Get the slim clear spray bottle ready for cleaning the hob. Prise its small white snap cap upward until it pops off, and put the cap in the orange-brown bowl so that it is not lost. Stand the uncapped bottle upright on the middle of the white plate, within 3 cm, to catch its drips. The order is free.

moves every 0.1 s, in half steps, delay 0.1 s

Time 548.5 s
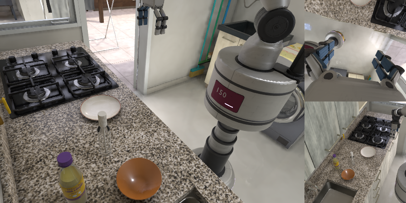C537 R506568469500600500443500582120e575465449

hold
R494504484
R485508456500500500496
R475516427
R468520406500500500495
R465522395
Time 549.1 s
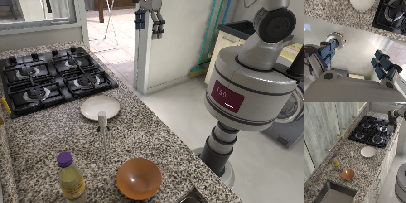C537 R502570459500600500443500582115e573465446

R462522392500500500497
R462522390
R462522392498500501497
R463522392498500501500
R463522392
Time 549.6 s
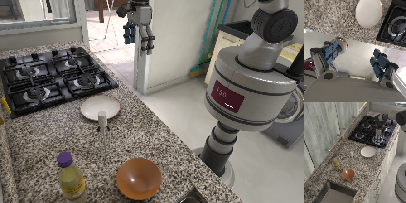C537 R492576431500600500443500582107e565470435

R463522392
R462522392499500502495
R463522394
R463522394498500499495
R463522394
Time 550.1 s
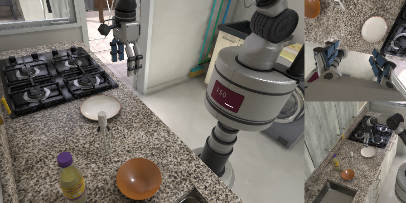C537 R483582404500600501443499582102e555480422

R462524392
R462524392
R463524392499500502496
R467520404
R471518417
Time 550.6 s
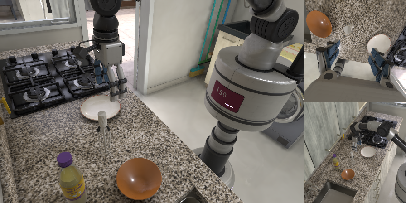C537 R474587376500600501443500582096e546496407

R479512442
R487508463
R493504481
hold
hold
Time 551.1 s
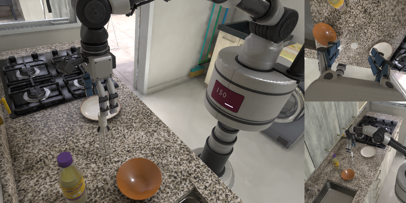C537 R470590364500600500443500582096e542510400

hold
hold
hold
R501520498500500500482
R501542496500500500465
R501560496
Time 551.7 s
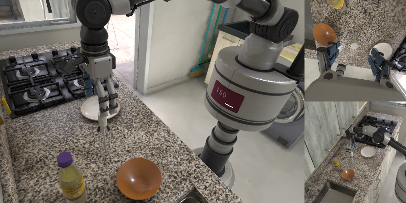C537 R470591364500600500443500582096e542511400

R501562498500498500460
R502556501500500500460
R502544501500500500460
R500530500500500500460
R500520500499500502460
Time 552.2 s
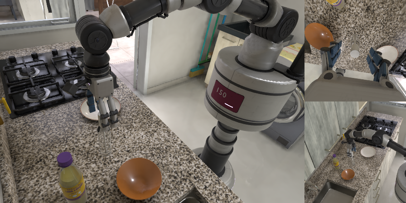C537 R470605364500600500443500582084e541517398

R500508500499500502463
hold
hold
R500500500500500500470
hold
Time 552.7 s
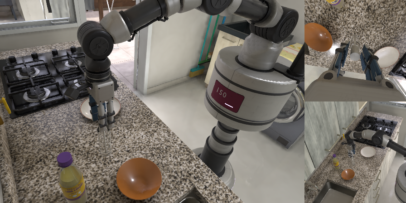C537 R470608364500600500443500582039e540518398

R500500500
hold
hold
R500500500500500500493
R500500500500500500504
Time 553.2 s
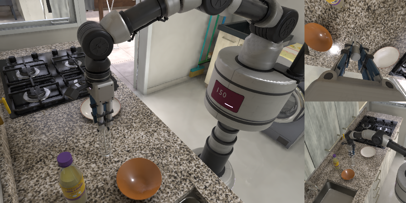C537 R470608364500600500443500582023e540518398

hold
hold
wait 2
R500486500
R500468500
R498452499
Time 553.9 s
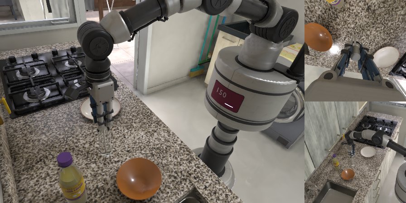C537 R470607364500600500443500582023e541517398

R500446500
R500452500
R500464500
R500480500
hold
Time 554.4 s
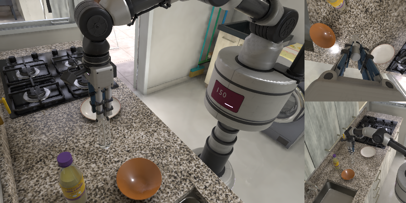C537 R470596364499600500443500582023e542512399

hold
hold
R494500523
R486500550
R479498583
R474498601
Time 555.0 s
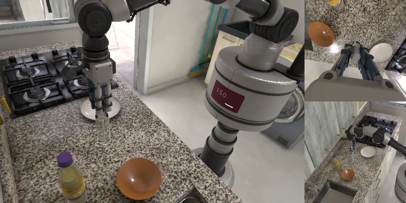C537 R469595368499600500442499582023e542510401

R473496607
R471498606
R470498610
R471500610
R471500610
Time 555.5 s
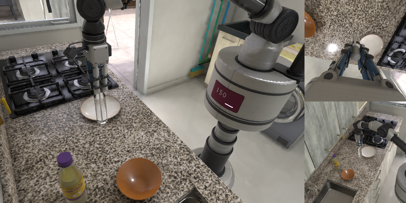C537 R462594395500600500442500582023e538507415

R471502604
R475508591500500500500
R482514574
R488518551
R492516529
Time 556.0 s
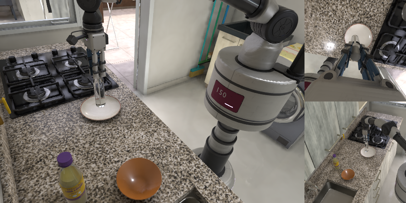C537 R455596420500600500442500582023e534511428

R497512512
hold
R500498500
hold
hold
R499512502
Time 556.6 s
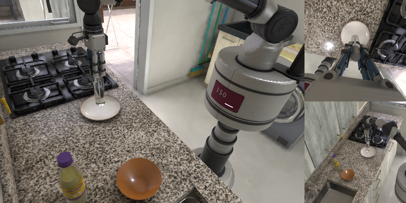C537 R454599424500600500442500582023e533513430

R497526503
R499532504
R498526501
R499516502
R500512500500500500510
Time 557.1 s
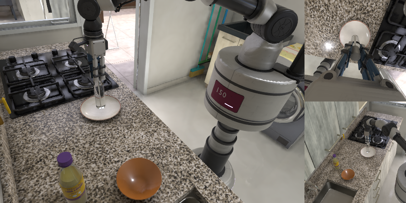C537 R454604424500600500442500582023e532516430

R500508500
R500506500
R500508500
R500510500
R500508500
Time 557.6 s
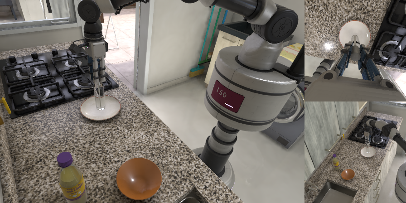C537 R454606424500600500442500582025e532518430

R500502500500500500492
hold
hold
hold
hold
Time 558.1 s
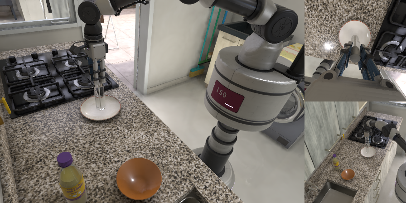C537 R454607424500600500442500582025e532518430

hold
R500504500
R500508500
hold
hold
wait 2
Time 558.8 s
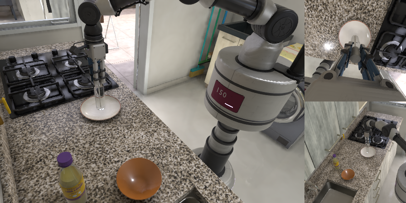C537 R453607424500600500442500582024e532518430

R502506501507500504500
R500506500514500508500
R501504498516500511500
R500502500516500511500
R502502501516500511500
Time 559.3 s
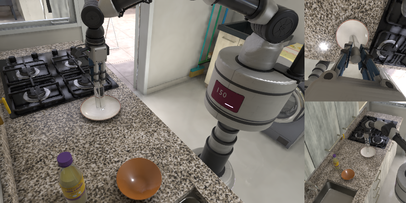C537 R454608424494600508443490581024e533515428

R503502497514500510500
R504504493512500510500
R505504491510500507500
R504504495507500504497
hold
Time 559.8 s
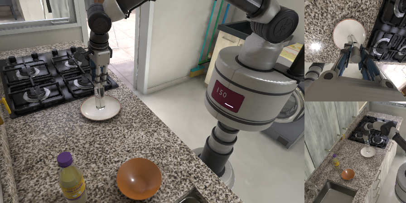C537 R455608423487598518444478580025e536509423

hold
hold
hold
R500500500500500500500
hold
hold
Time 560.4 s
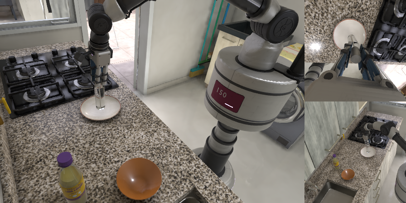C537 R455607422487598517444479580024e536508423

hold
hold
R498502499500500500507
hold
hold
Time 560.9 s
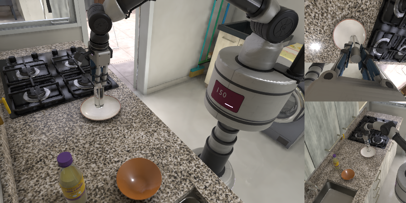C537 R455608422487598517444478580028e536508423

hold
R500498500502500501500
R499490502
R499484502
R498476506491500493500
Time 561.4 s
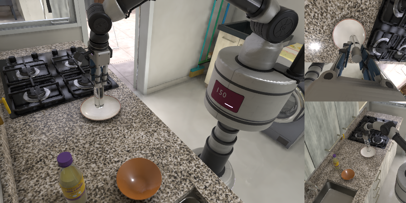C537 R455607423487597518444478580031e536508423

R495474509480500484500
R492474512472500480500
R493480509474500482500
R497488503484500489500
hold
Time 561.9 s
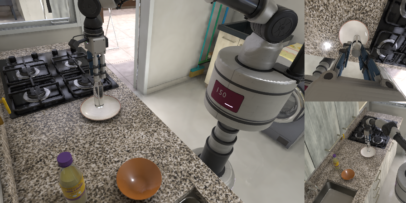C537 R454601425499600501443499582031e533513429

hold
R500500500500500500488
hold
hold
hold
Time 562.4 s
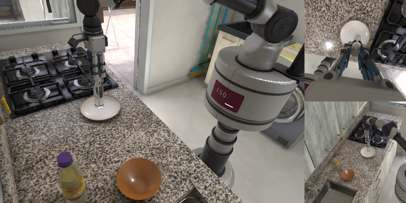C537 R454600425500600500442500582025e533515430

hold
hold
R500498500500500500493
R500486500500500500504
R500470500
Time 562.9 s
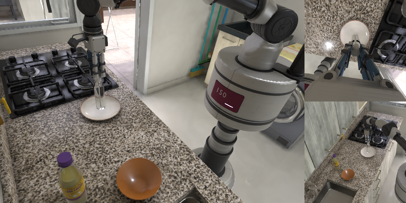C537 R454600425500600500442500582023e533515430

R498456499
R500454500
R500468500
hold
hold
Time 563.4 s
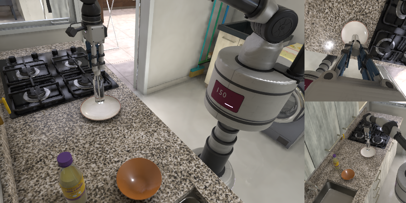C537 R454591425500600500442500582023e534511430

hold
hold
R500502500
R500520500
R500538500
R500542500
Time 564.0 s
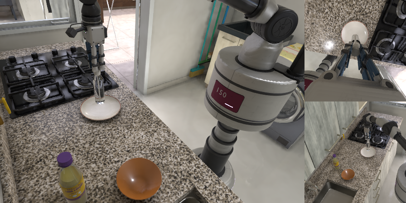C537 R454593425500600500442500582023e534512430

R498530499
R500518500
R502512501
hold
hold
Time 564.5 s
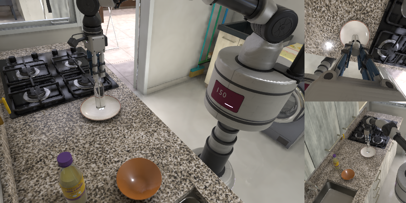C537 R454600425500600500442500582023e533515430

R500502500
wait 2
R500504500500500500511
hold
R500502500
hold
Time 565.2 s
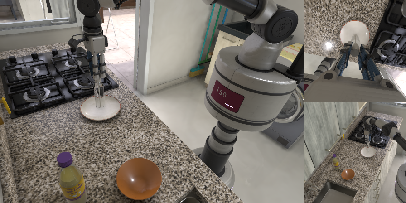C537 R454601425500600500442500582030e533515430

R500506500
R500524500
R500532500
R500528500
R500514500
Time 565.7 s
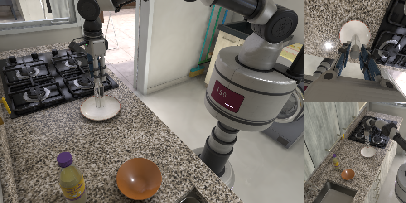C537 R454605425500600500442500582034e532517430

R500506500
hold
R500500500500500500485
hold
hold
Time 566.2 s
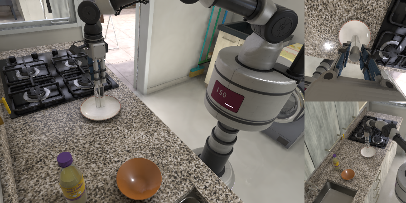C537 R454607425500600500442500582032e532518430

hold
hold
hold
hold
R500500500500500500504
hold
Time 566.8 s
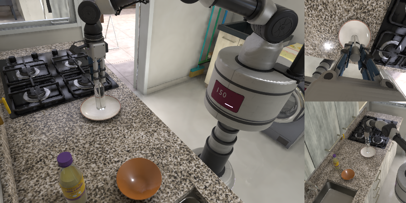C537 R454607425500600501442499582024e532518430

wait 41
R501500498498500499509
R501502498
R500504500
R500508500
R500512500
hold
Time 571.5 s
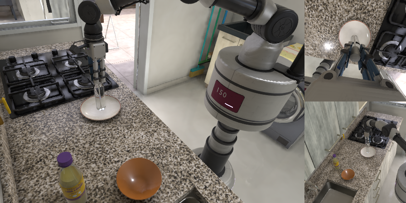C537 R454607424500600500442500582025e532518430

hold
hold
R502510501507500504500
R502510501512500508500
R502508499516500511500
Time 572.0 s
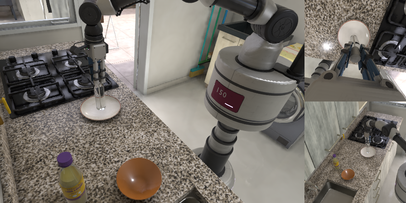C537 R454607425498600503442496582024e532517429

R502506499516500511500
R500506500516500511500
R501504498514500510500
R504504495514500508500
R507504491512500508500
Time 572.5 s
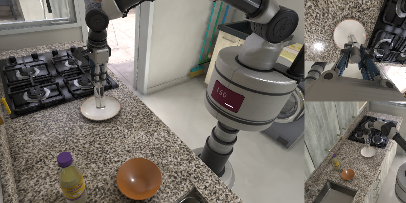C537 R454607424489598514444482581025e535511425

hold
hold
hold
R500500500500500500500
R500500500
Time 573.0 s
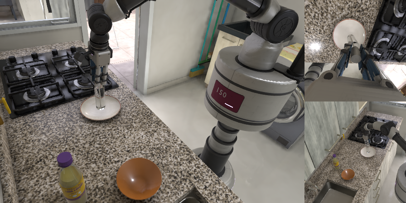C537 R455607422487598518444478580025e536508423

hold
hold
R500502500500500500510
R500502500500500500506
hold
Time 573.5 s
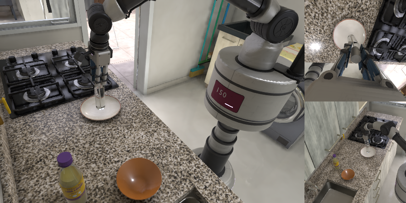C537 R455608422487598517444478580029e536508423

hold
R500498500
R499494502502500501500
R499486502
R497478503493500494500
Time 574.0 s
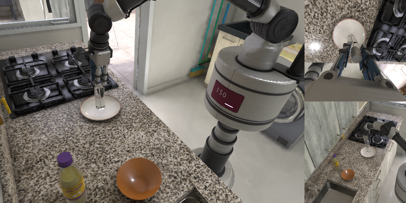C537 R455607423487597518444478580031e536508423

R496474507483500487500
R492474512476500483500
R493480510474500482500
R495486505481500486500
hold
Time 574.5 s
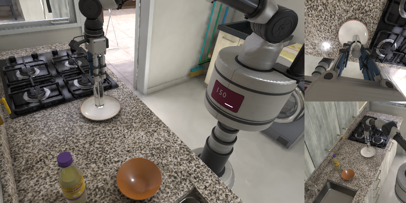C537 R454601424499600502442498582031e534512429

R500500500498500499500
R500500500499500502488
hold
hold
hold
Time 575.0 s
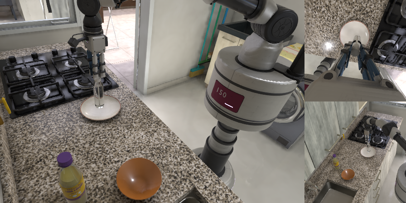C537 R453600425499600500442500582024e533514430

hold
hold
R502500499501500498493
R501490498501500498504
R500476500
R500460500
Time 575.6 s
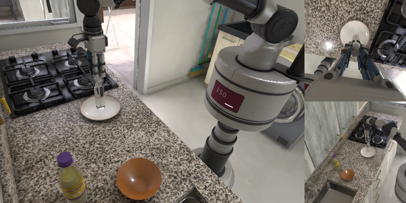C537 R454600424500600500442500582023e533515430

R502450501
R500460500
hold
hold
hold
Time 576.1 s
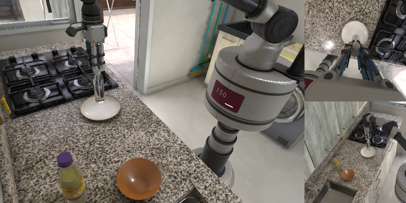C537 R454591424500600500442500582023e534511430

hold
hold
hold
R500520500
R500540500
R502546501
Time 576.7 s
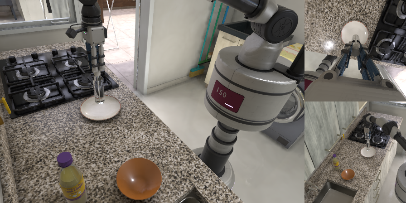C537 R454594425500600500442500582023e534512430

R498530499
R500518500
R500512500
hold
R500502500
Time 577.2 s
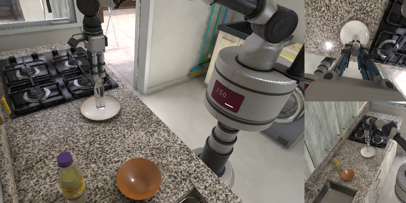C537 R454600425500600500442500582023e533515430

hold
hold
R500502500500500500511
hold
hold
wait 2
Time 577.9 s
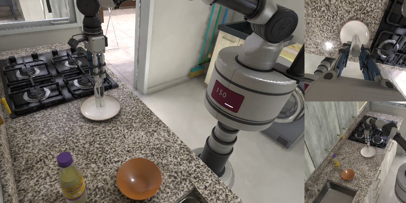C537 R454601425500600500442500582034e533515430

hold
R500508500
R500524500
R500532500
R500528500
R500516500
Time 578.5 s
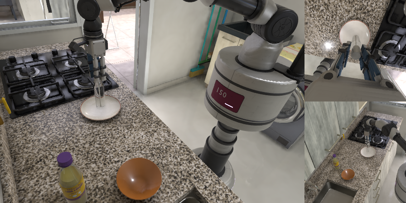C537 R454604425500600500442500582034e532517430

hold
hold
R500500500500500500485
hold
hold
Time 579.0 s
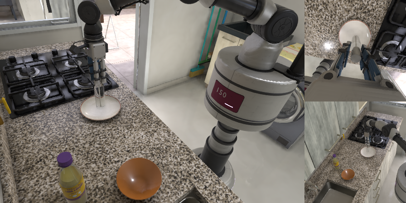C537 R454607425500600500442500582033e532518430

hold
hold
hold
hold
R500500500498500499504
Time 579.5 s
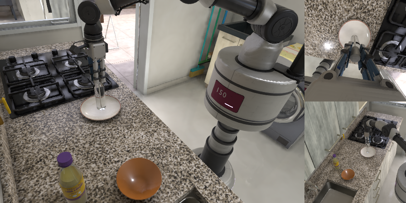C537 R454607425500600501442500582024e532518430

hold
R500500500
hold
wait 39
R500500500500500500509
R500502500
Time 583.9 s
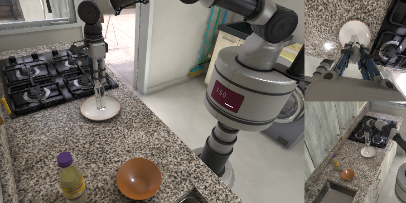C537 R454607425500600500442500582024e532518430

R500504500
R500508500
R500510500
R500512500
hold
hold
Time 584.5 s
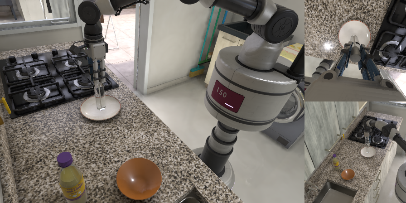C537 R453607425500600500442500582025e532518430

hold
R502510499505500504500
R502508499512500508500
R501506498516500511500
R500506500518500511500
R500504500516500511500
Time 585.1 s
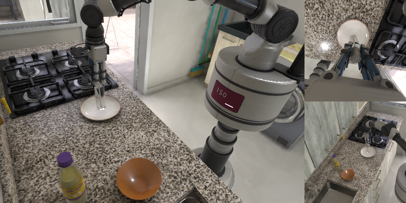C537 R454608424495600507443492581025e533514428

R502504499516500511500
R504504495514500510500
R507504491510500507500
R504504495507500506500
hold
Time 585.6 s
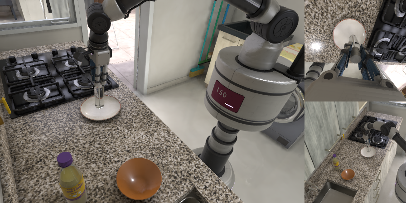C537 R455608423488598517444479580025e536509423

hold
hold
R497498503493500494500
R496492505485500487500
R493490509480500484500
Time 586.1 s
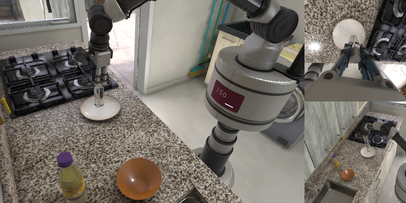C537 R455608423488598517444479580024e536509423

R493492509479500486500
R496496505482500489500
R497498503486500492500
R498502501
hold
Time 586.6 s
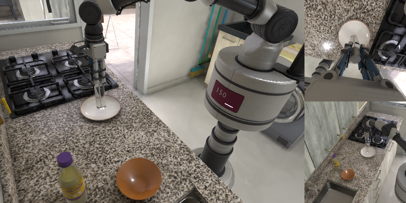C537 R454606424499600501443499582024e532517430

R501502498
hold
hold
R499500502500500500510
hold
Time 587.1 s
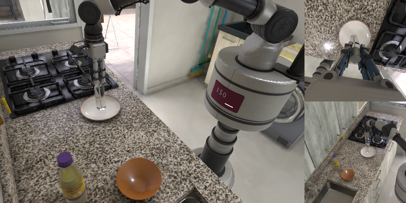C537 R454607424500600500443500582024e532517430

hold
hold
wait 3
R500498500
R500498500500500500485
hold
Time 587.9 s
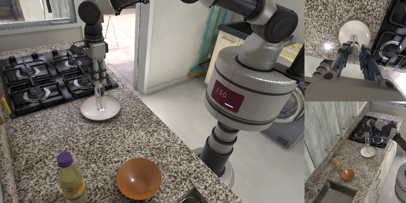C537 R454607425500600500443500582034e532518430

hold
hold
hold
hold
hold
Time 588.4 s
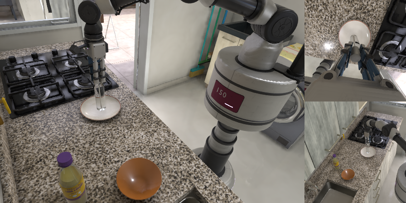C537 R454606425500600500443500582024e532517430

R500502500500500500510
R500504500
R500508500
R500508500
R500506500500500500490
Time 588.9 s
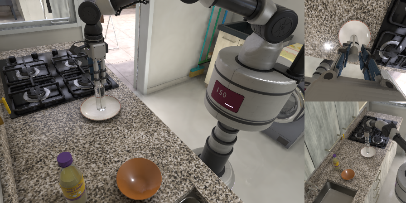C537 R454607425500600500443500582034e532518430

hold
hold
hold
hold
hold
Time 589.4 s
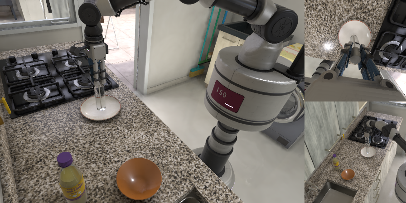C537 R454608425500600500443500582024e532518430

hold
R500498500500500500508
R500496500
R498488499
R500484500
R500486500
hold
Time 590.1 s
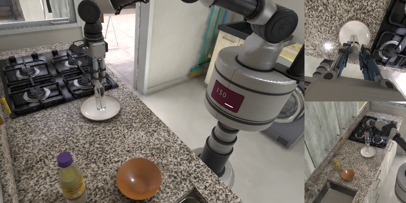C537 R454606425500600500443500582032e532517430

hold
R500502500500500500486
hold
hold
hold
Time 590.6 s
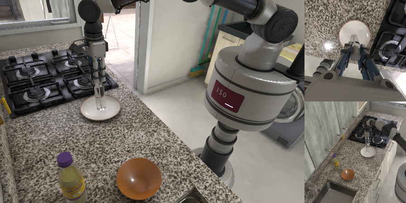C537 R454605425500600500443500582024e532517430

hold
hold
R500500500500500500509
R500502500
R500504500
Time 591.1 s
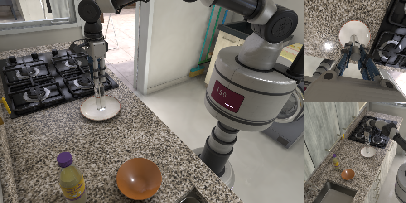C537 R454605425500600500443500582023e532517430

R500508500
R500510500
R500512500
hold
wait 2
R499510502507500504500
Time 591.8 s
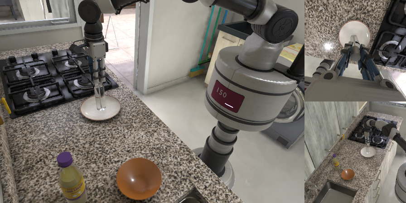C537 R454606424499600500443500582024e532517430

R499508502512500508500
R500508500518500511500
R500508500518500511500
R502506501516500511507
R502506499514500510500
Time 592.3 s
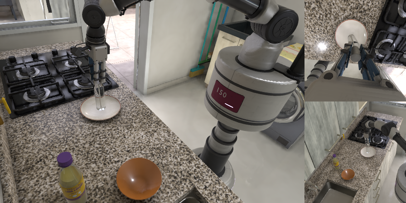C537 R454606424492599510443487581025e534512427

R504504495512500508500
R507504491512500508500
hold
hold
hold
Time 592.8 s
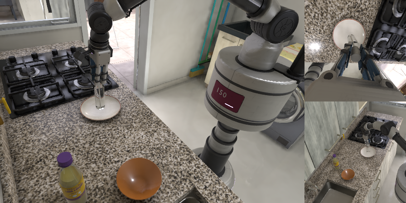C537 R455606422487597518444477580025e536508423

R499500502500500500500
R500500500
hold
hold
R500502500500500500510
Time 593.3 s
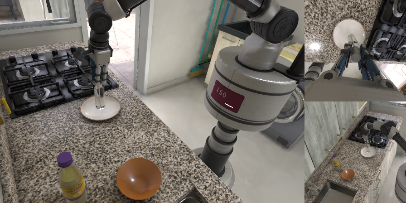C537 R455606423487597518444478580025e536508423

R500502500500500500506
hold
R498500499
hold
R500494500502500501500
R499486502
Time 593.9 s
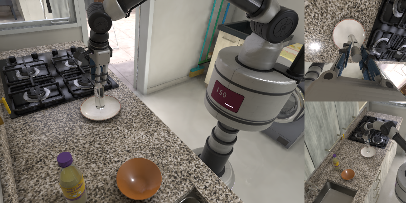C537 R455606423487597518444478580031e536508423

R498478506493500494500
R495472509481500486500
R493474510474500482500
R493478509474500482500
R496488505481500486500
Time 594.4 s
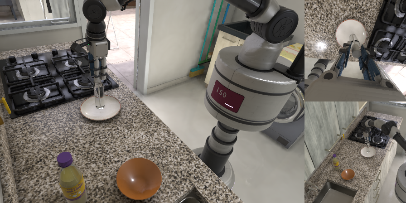C537 R454601424494599508443490581031e535509427

R498494501
hold
hold
R499512502500500500503
R496522505
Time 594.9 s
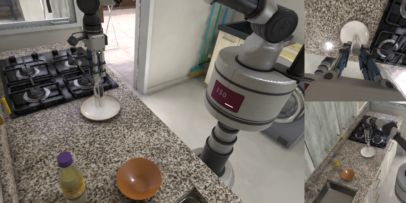C537 R454599425500600500443500582031e533514430

R496528505
R498526501
R500520500
R500510500
hold
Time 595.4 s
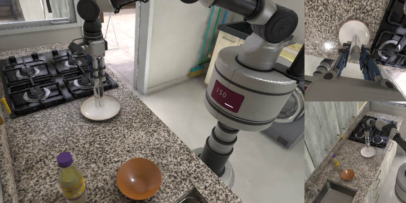C537 R453605425500600500443500582034e532518430

R500500500500500500485
hold
hold
hold
hold
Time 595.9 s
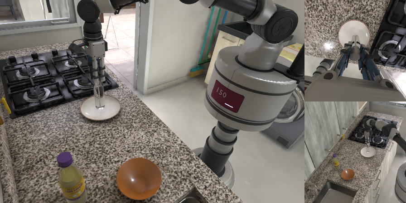C537 R453606425500600500443500582025e532518430

hold
hold
R500500500500500500504
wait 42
R500500500500500500508
hold
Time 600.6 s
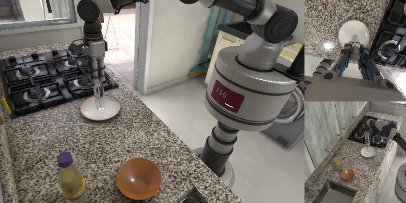C537 R453606425500600500443500582024e532518430

R500504500
R500508500
R500510500
hold
hold
R502512501505500504500
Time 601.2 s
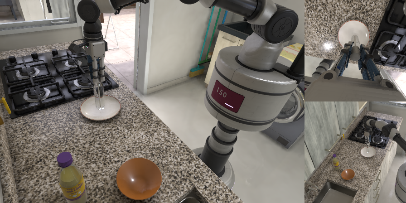C537 R453606425499600501443499582025e532518430

R502512499512500508500
R502510499516500511500
R502510499516500511500
R499510502516500511500
R502508499516500509506
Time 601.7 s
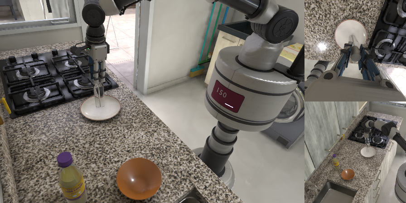C537 R453606425492599510443488581025e534512427

R504508495514500508500
R506508493512498508500
R503510497
R502508499505500504500
hold
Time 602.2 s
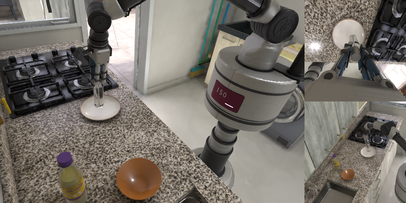C537 R454606423487598518444478580024e536508423

hold
hold
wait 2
R499502504495500495492
R499496504488500490500
R496492505483500487500
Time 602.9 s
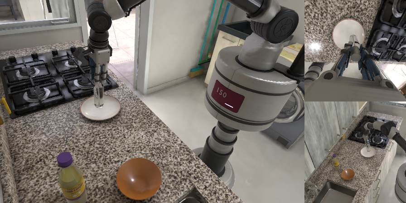C537 R454606423488598517444479580024e536508424

R496490505481500486500
R496496505483500487500
R496500505484500489504
R497504503
R499504502496500499510
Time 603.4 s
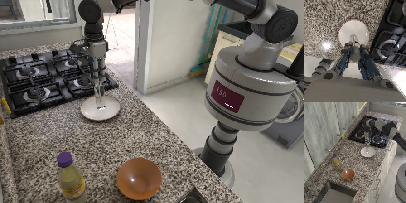C537 R454605424499600502443498582023e532516429

R502504499500500500509
hold
hold
hold
hold
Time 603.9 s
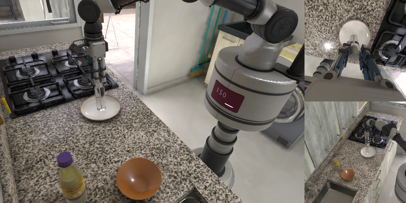C537 R454605425500600500443500582032e532517430

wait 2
R501490496
R502480494
R502472494
R501472498
R500478500
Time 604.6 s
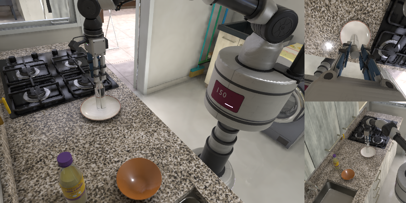C537 R454601424500600500443500582032e533515430

R500490500
hold
hold
R501498496500500500495
R502498492500500500486
hold
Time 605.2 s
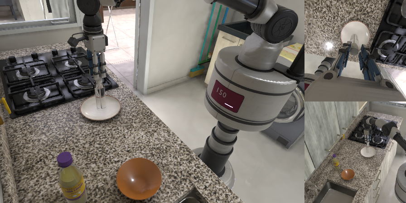C537 R454599424500600500443500582032e533513429

hold
hold
hold
R500500500500500500493
R500498500500500500504
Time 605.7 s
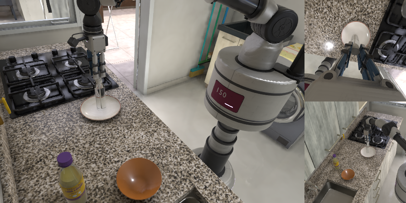C537 R454599423500600500443500582023e533513429

R500486500
R500472500
R500458500
R500454500
R500468500
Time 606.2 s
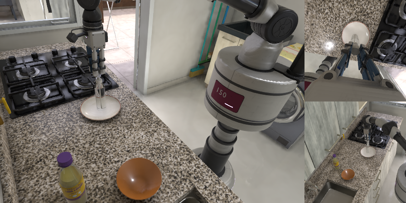C537 R454594423500600500443500582023e534511429

hold
hold
hold
hold
R513500477
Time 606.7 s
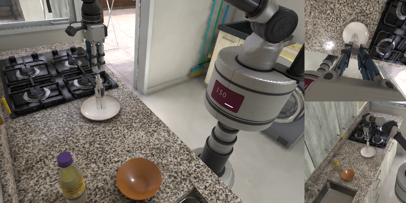C537 R454590423500600500443500582023e535510429

R526500451
R540500424500500500500
R547502411
R551510404
R551516404
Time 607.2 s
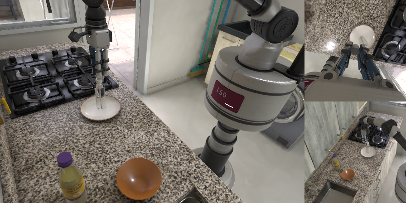C537 R461590409500600500443500582023e539502422

R549524406
R548530408
R549536406
R549536406
R550536408
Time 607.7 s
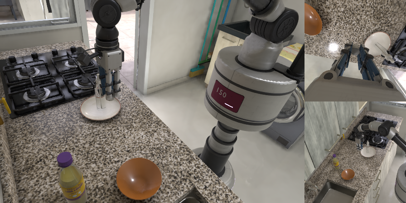C537 R474597385500600500443500582023e544498410

R550536410
R548536408
R549536406
R547534407
R548534410
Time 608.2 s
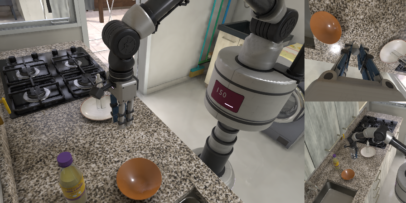C537 R487606361500600501443499582023e549501396

R548536408
R547540411
R540540422
R532538438
R522530458
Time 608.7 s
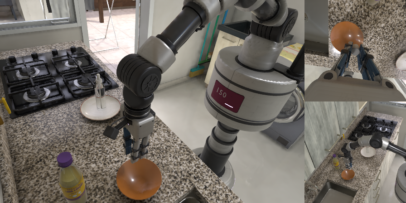C537 R499616338500600501443499582023e553510383

R516522473
R506510487
R503504497
R500500500
hold
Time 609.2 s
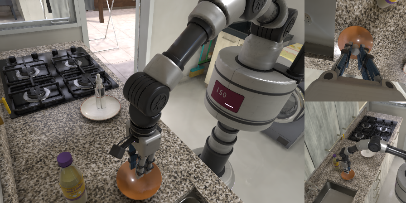C537 R502621332500600500443500582023e555514379

hold
R499522502
R499542502
R499560502
R498560499
R500554500
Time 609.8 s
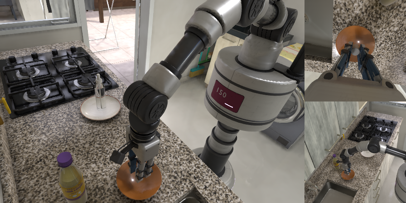C537 R502626332500600500443500582023e553519378

R500538500
R500524500
R500516500
hold
hold
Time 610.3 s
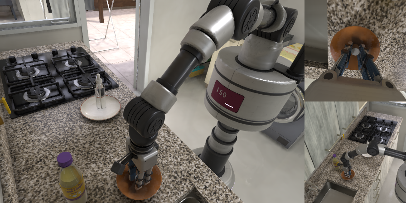C537 R502638332500600500443500582023e552526377

hold
hold
R500500500500500500510
hold
hold
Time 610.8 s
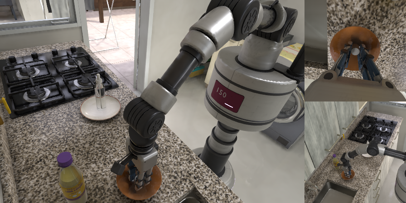C537 R502638332500600500443500582028e552526377

hold
R500498500
R500486500
R500470500500500500540
R500450500500500500540
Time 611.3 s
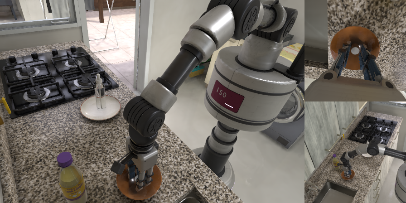C537 R502636332500600500443500582033e552526377

R501436502500500500540
R503420503500500500540
R508412508500500500540
R515410513500500500540
R520414518501500498536
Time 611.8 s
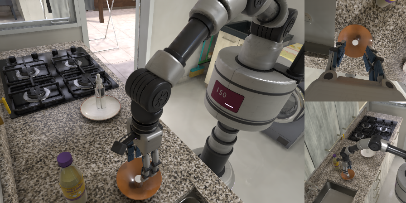C537 R503617333499600499443500582069e555512380

R520432516
R513452512
R507476506
hold
hold
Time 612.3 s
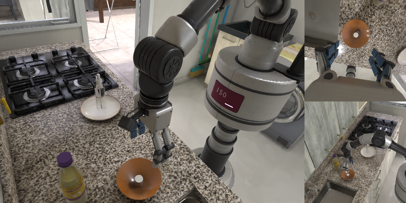C537 R507604336500600500443500582100e560499384

R500502500
hold
hold
hold
hold
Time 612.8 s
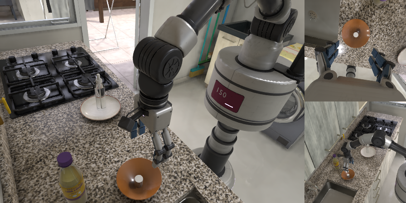C537 R507604336500600500443500582100e559499384

hold
hold
hold
hold
hold
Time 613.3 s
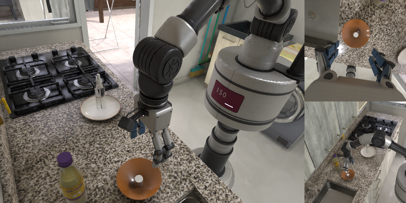C537 R507604336500600500443500582100e559499384

done
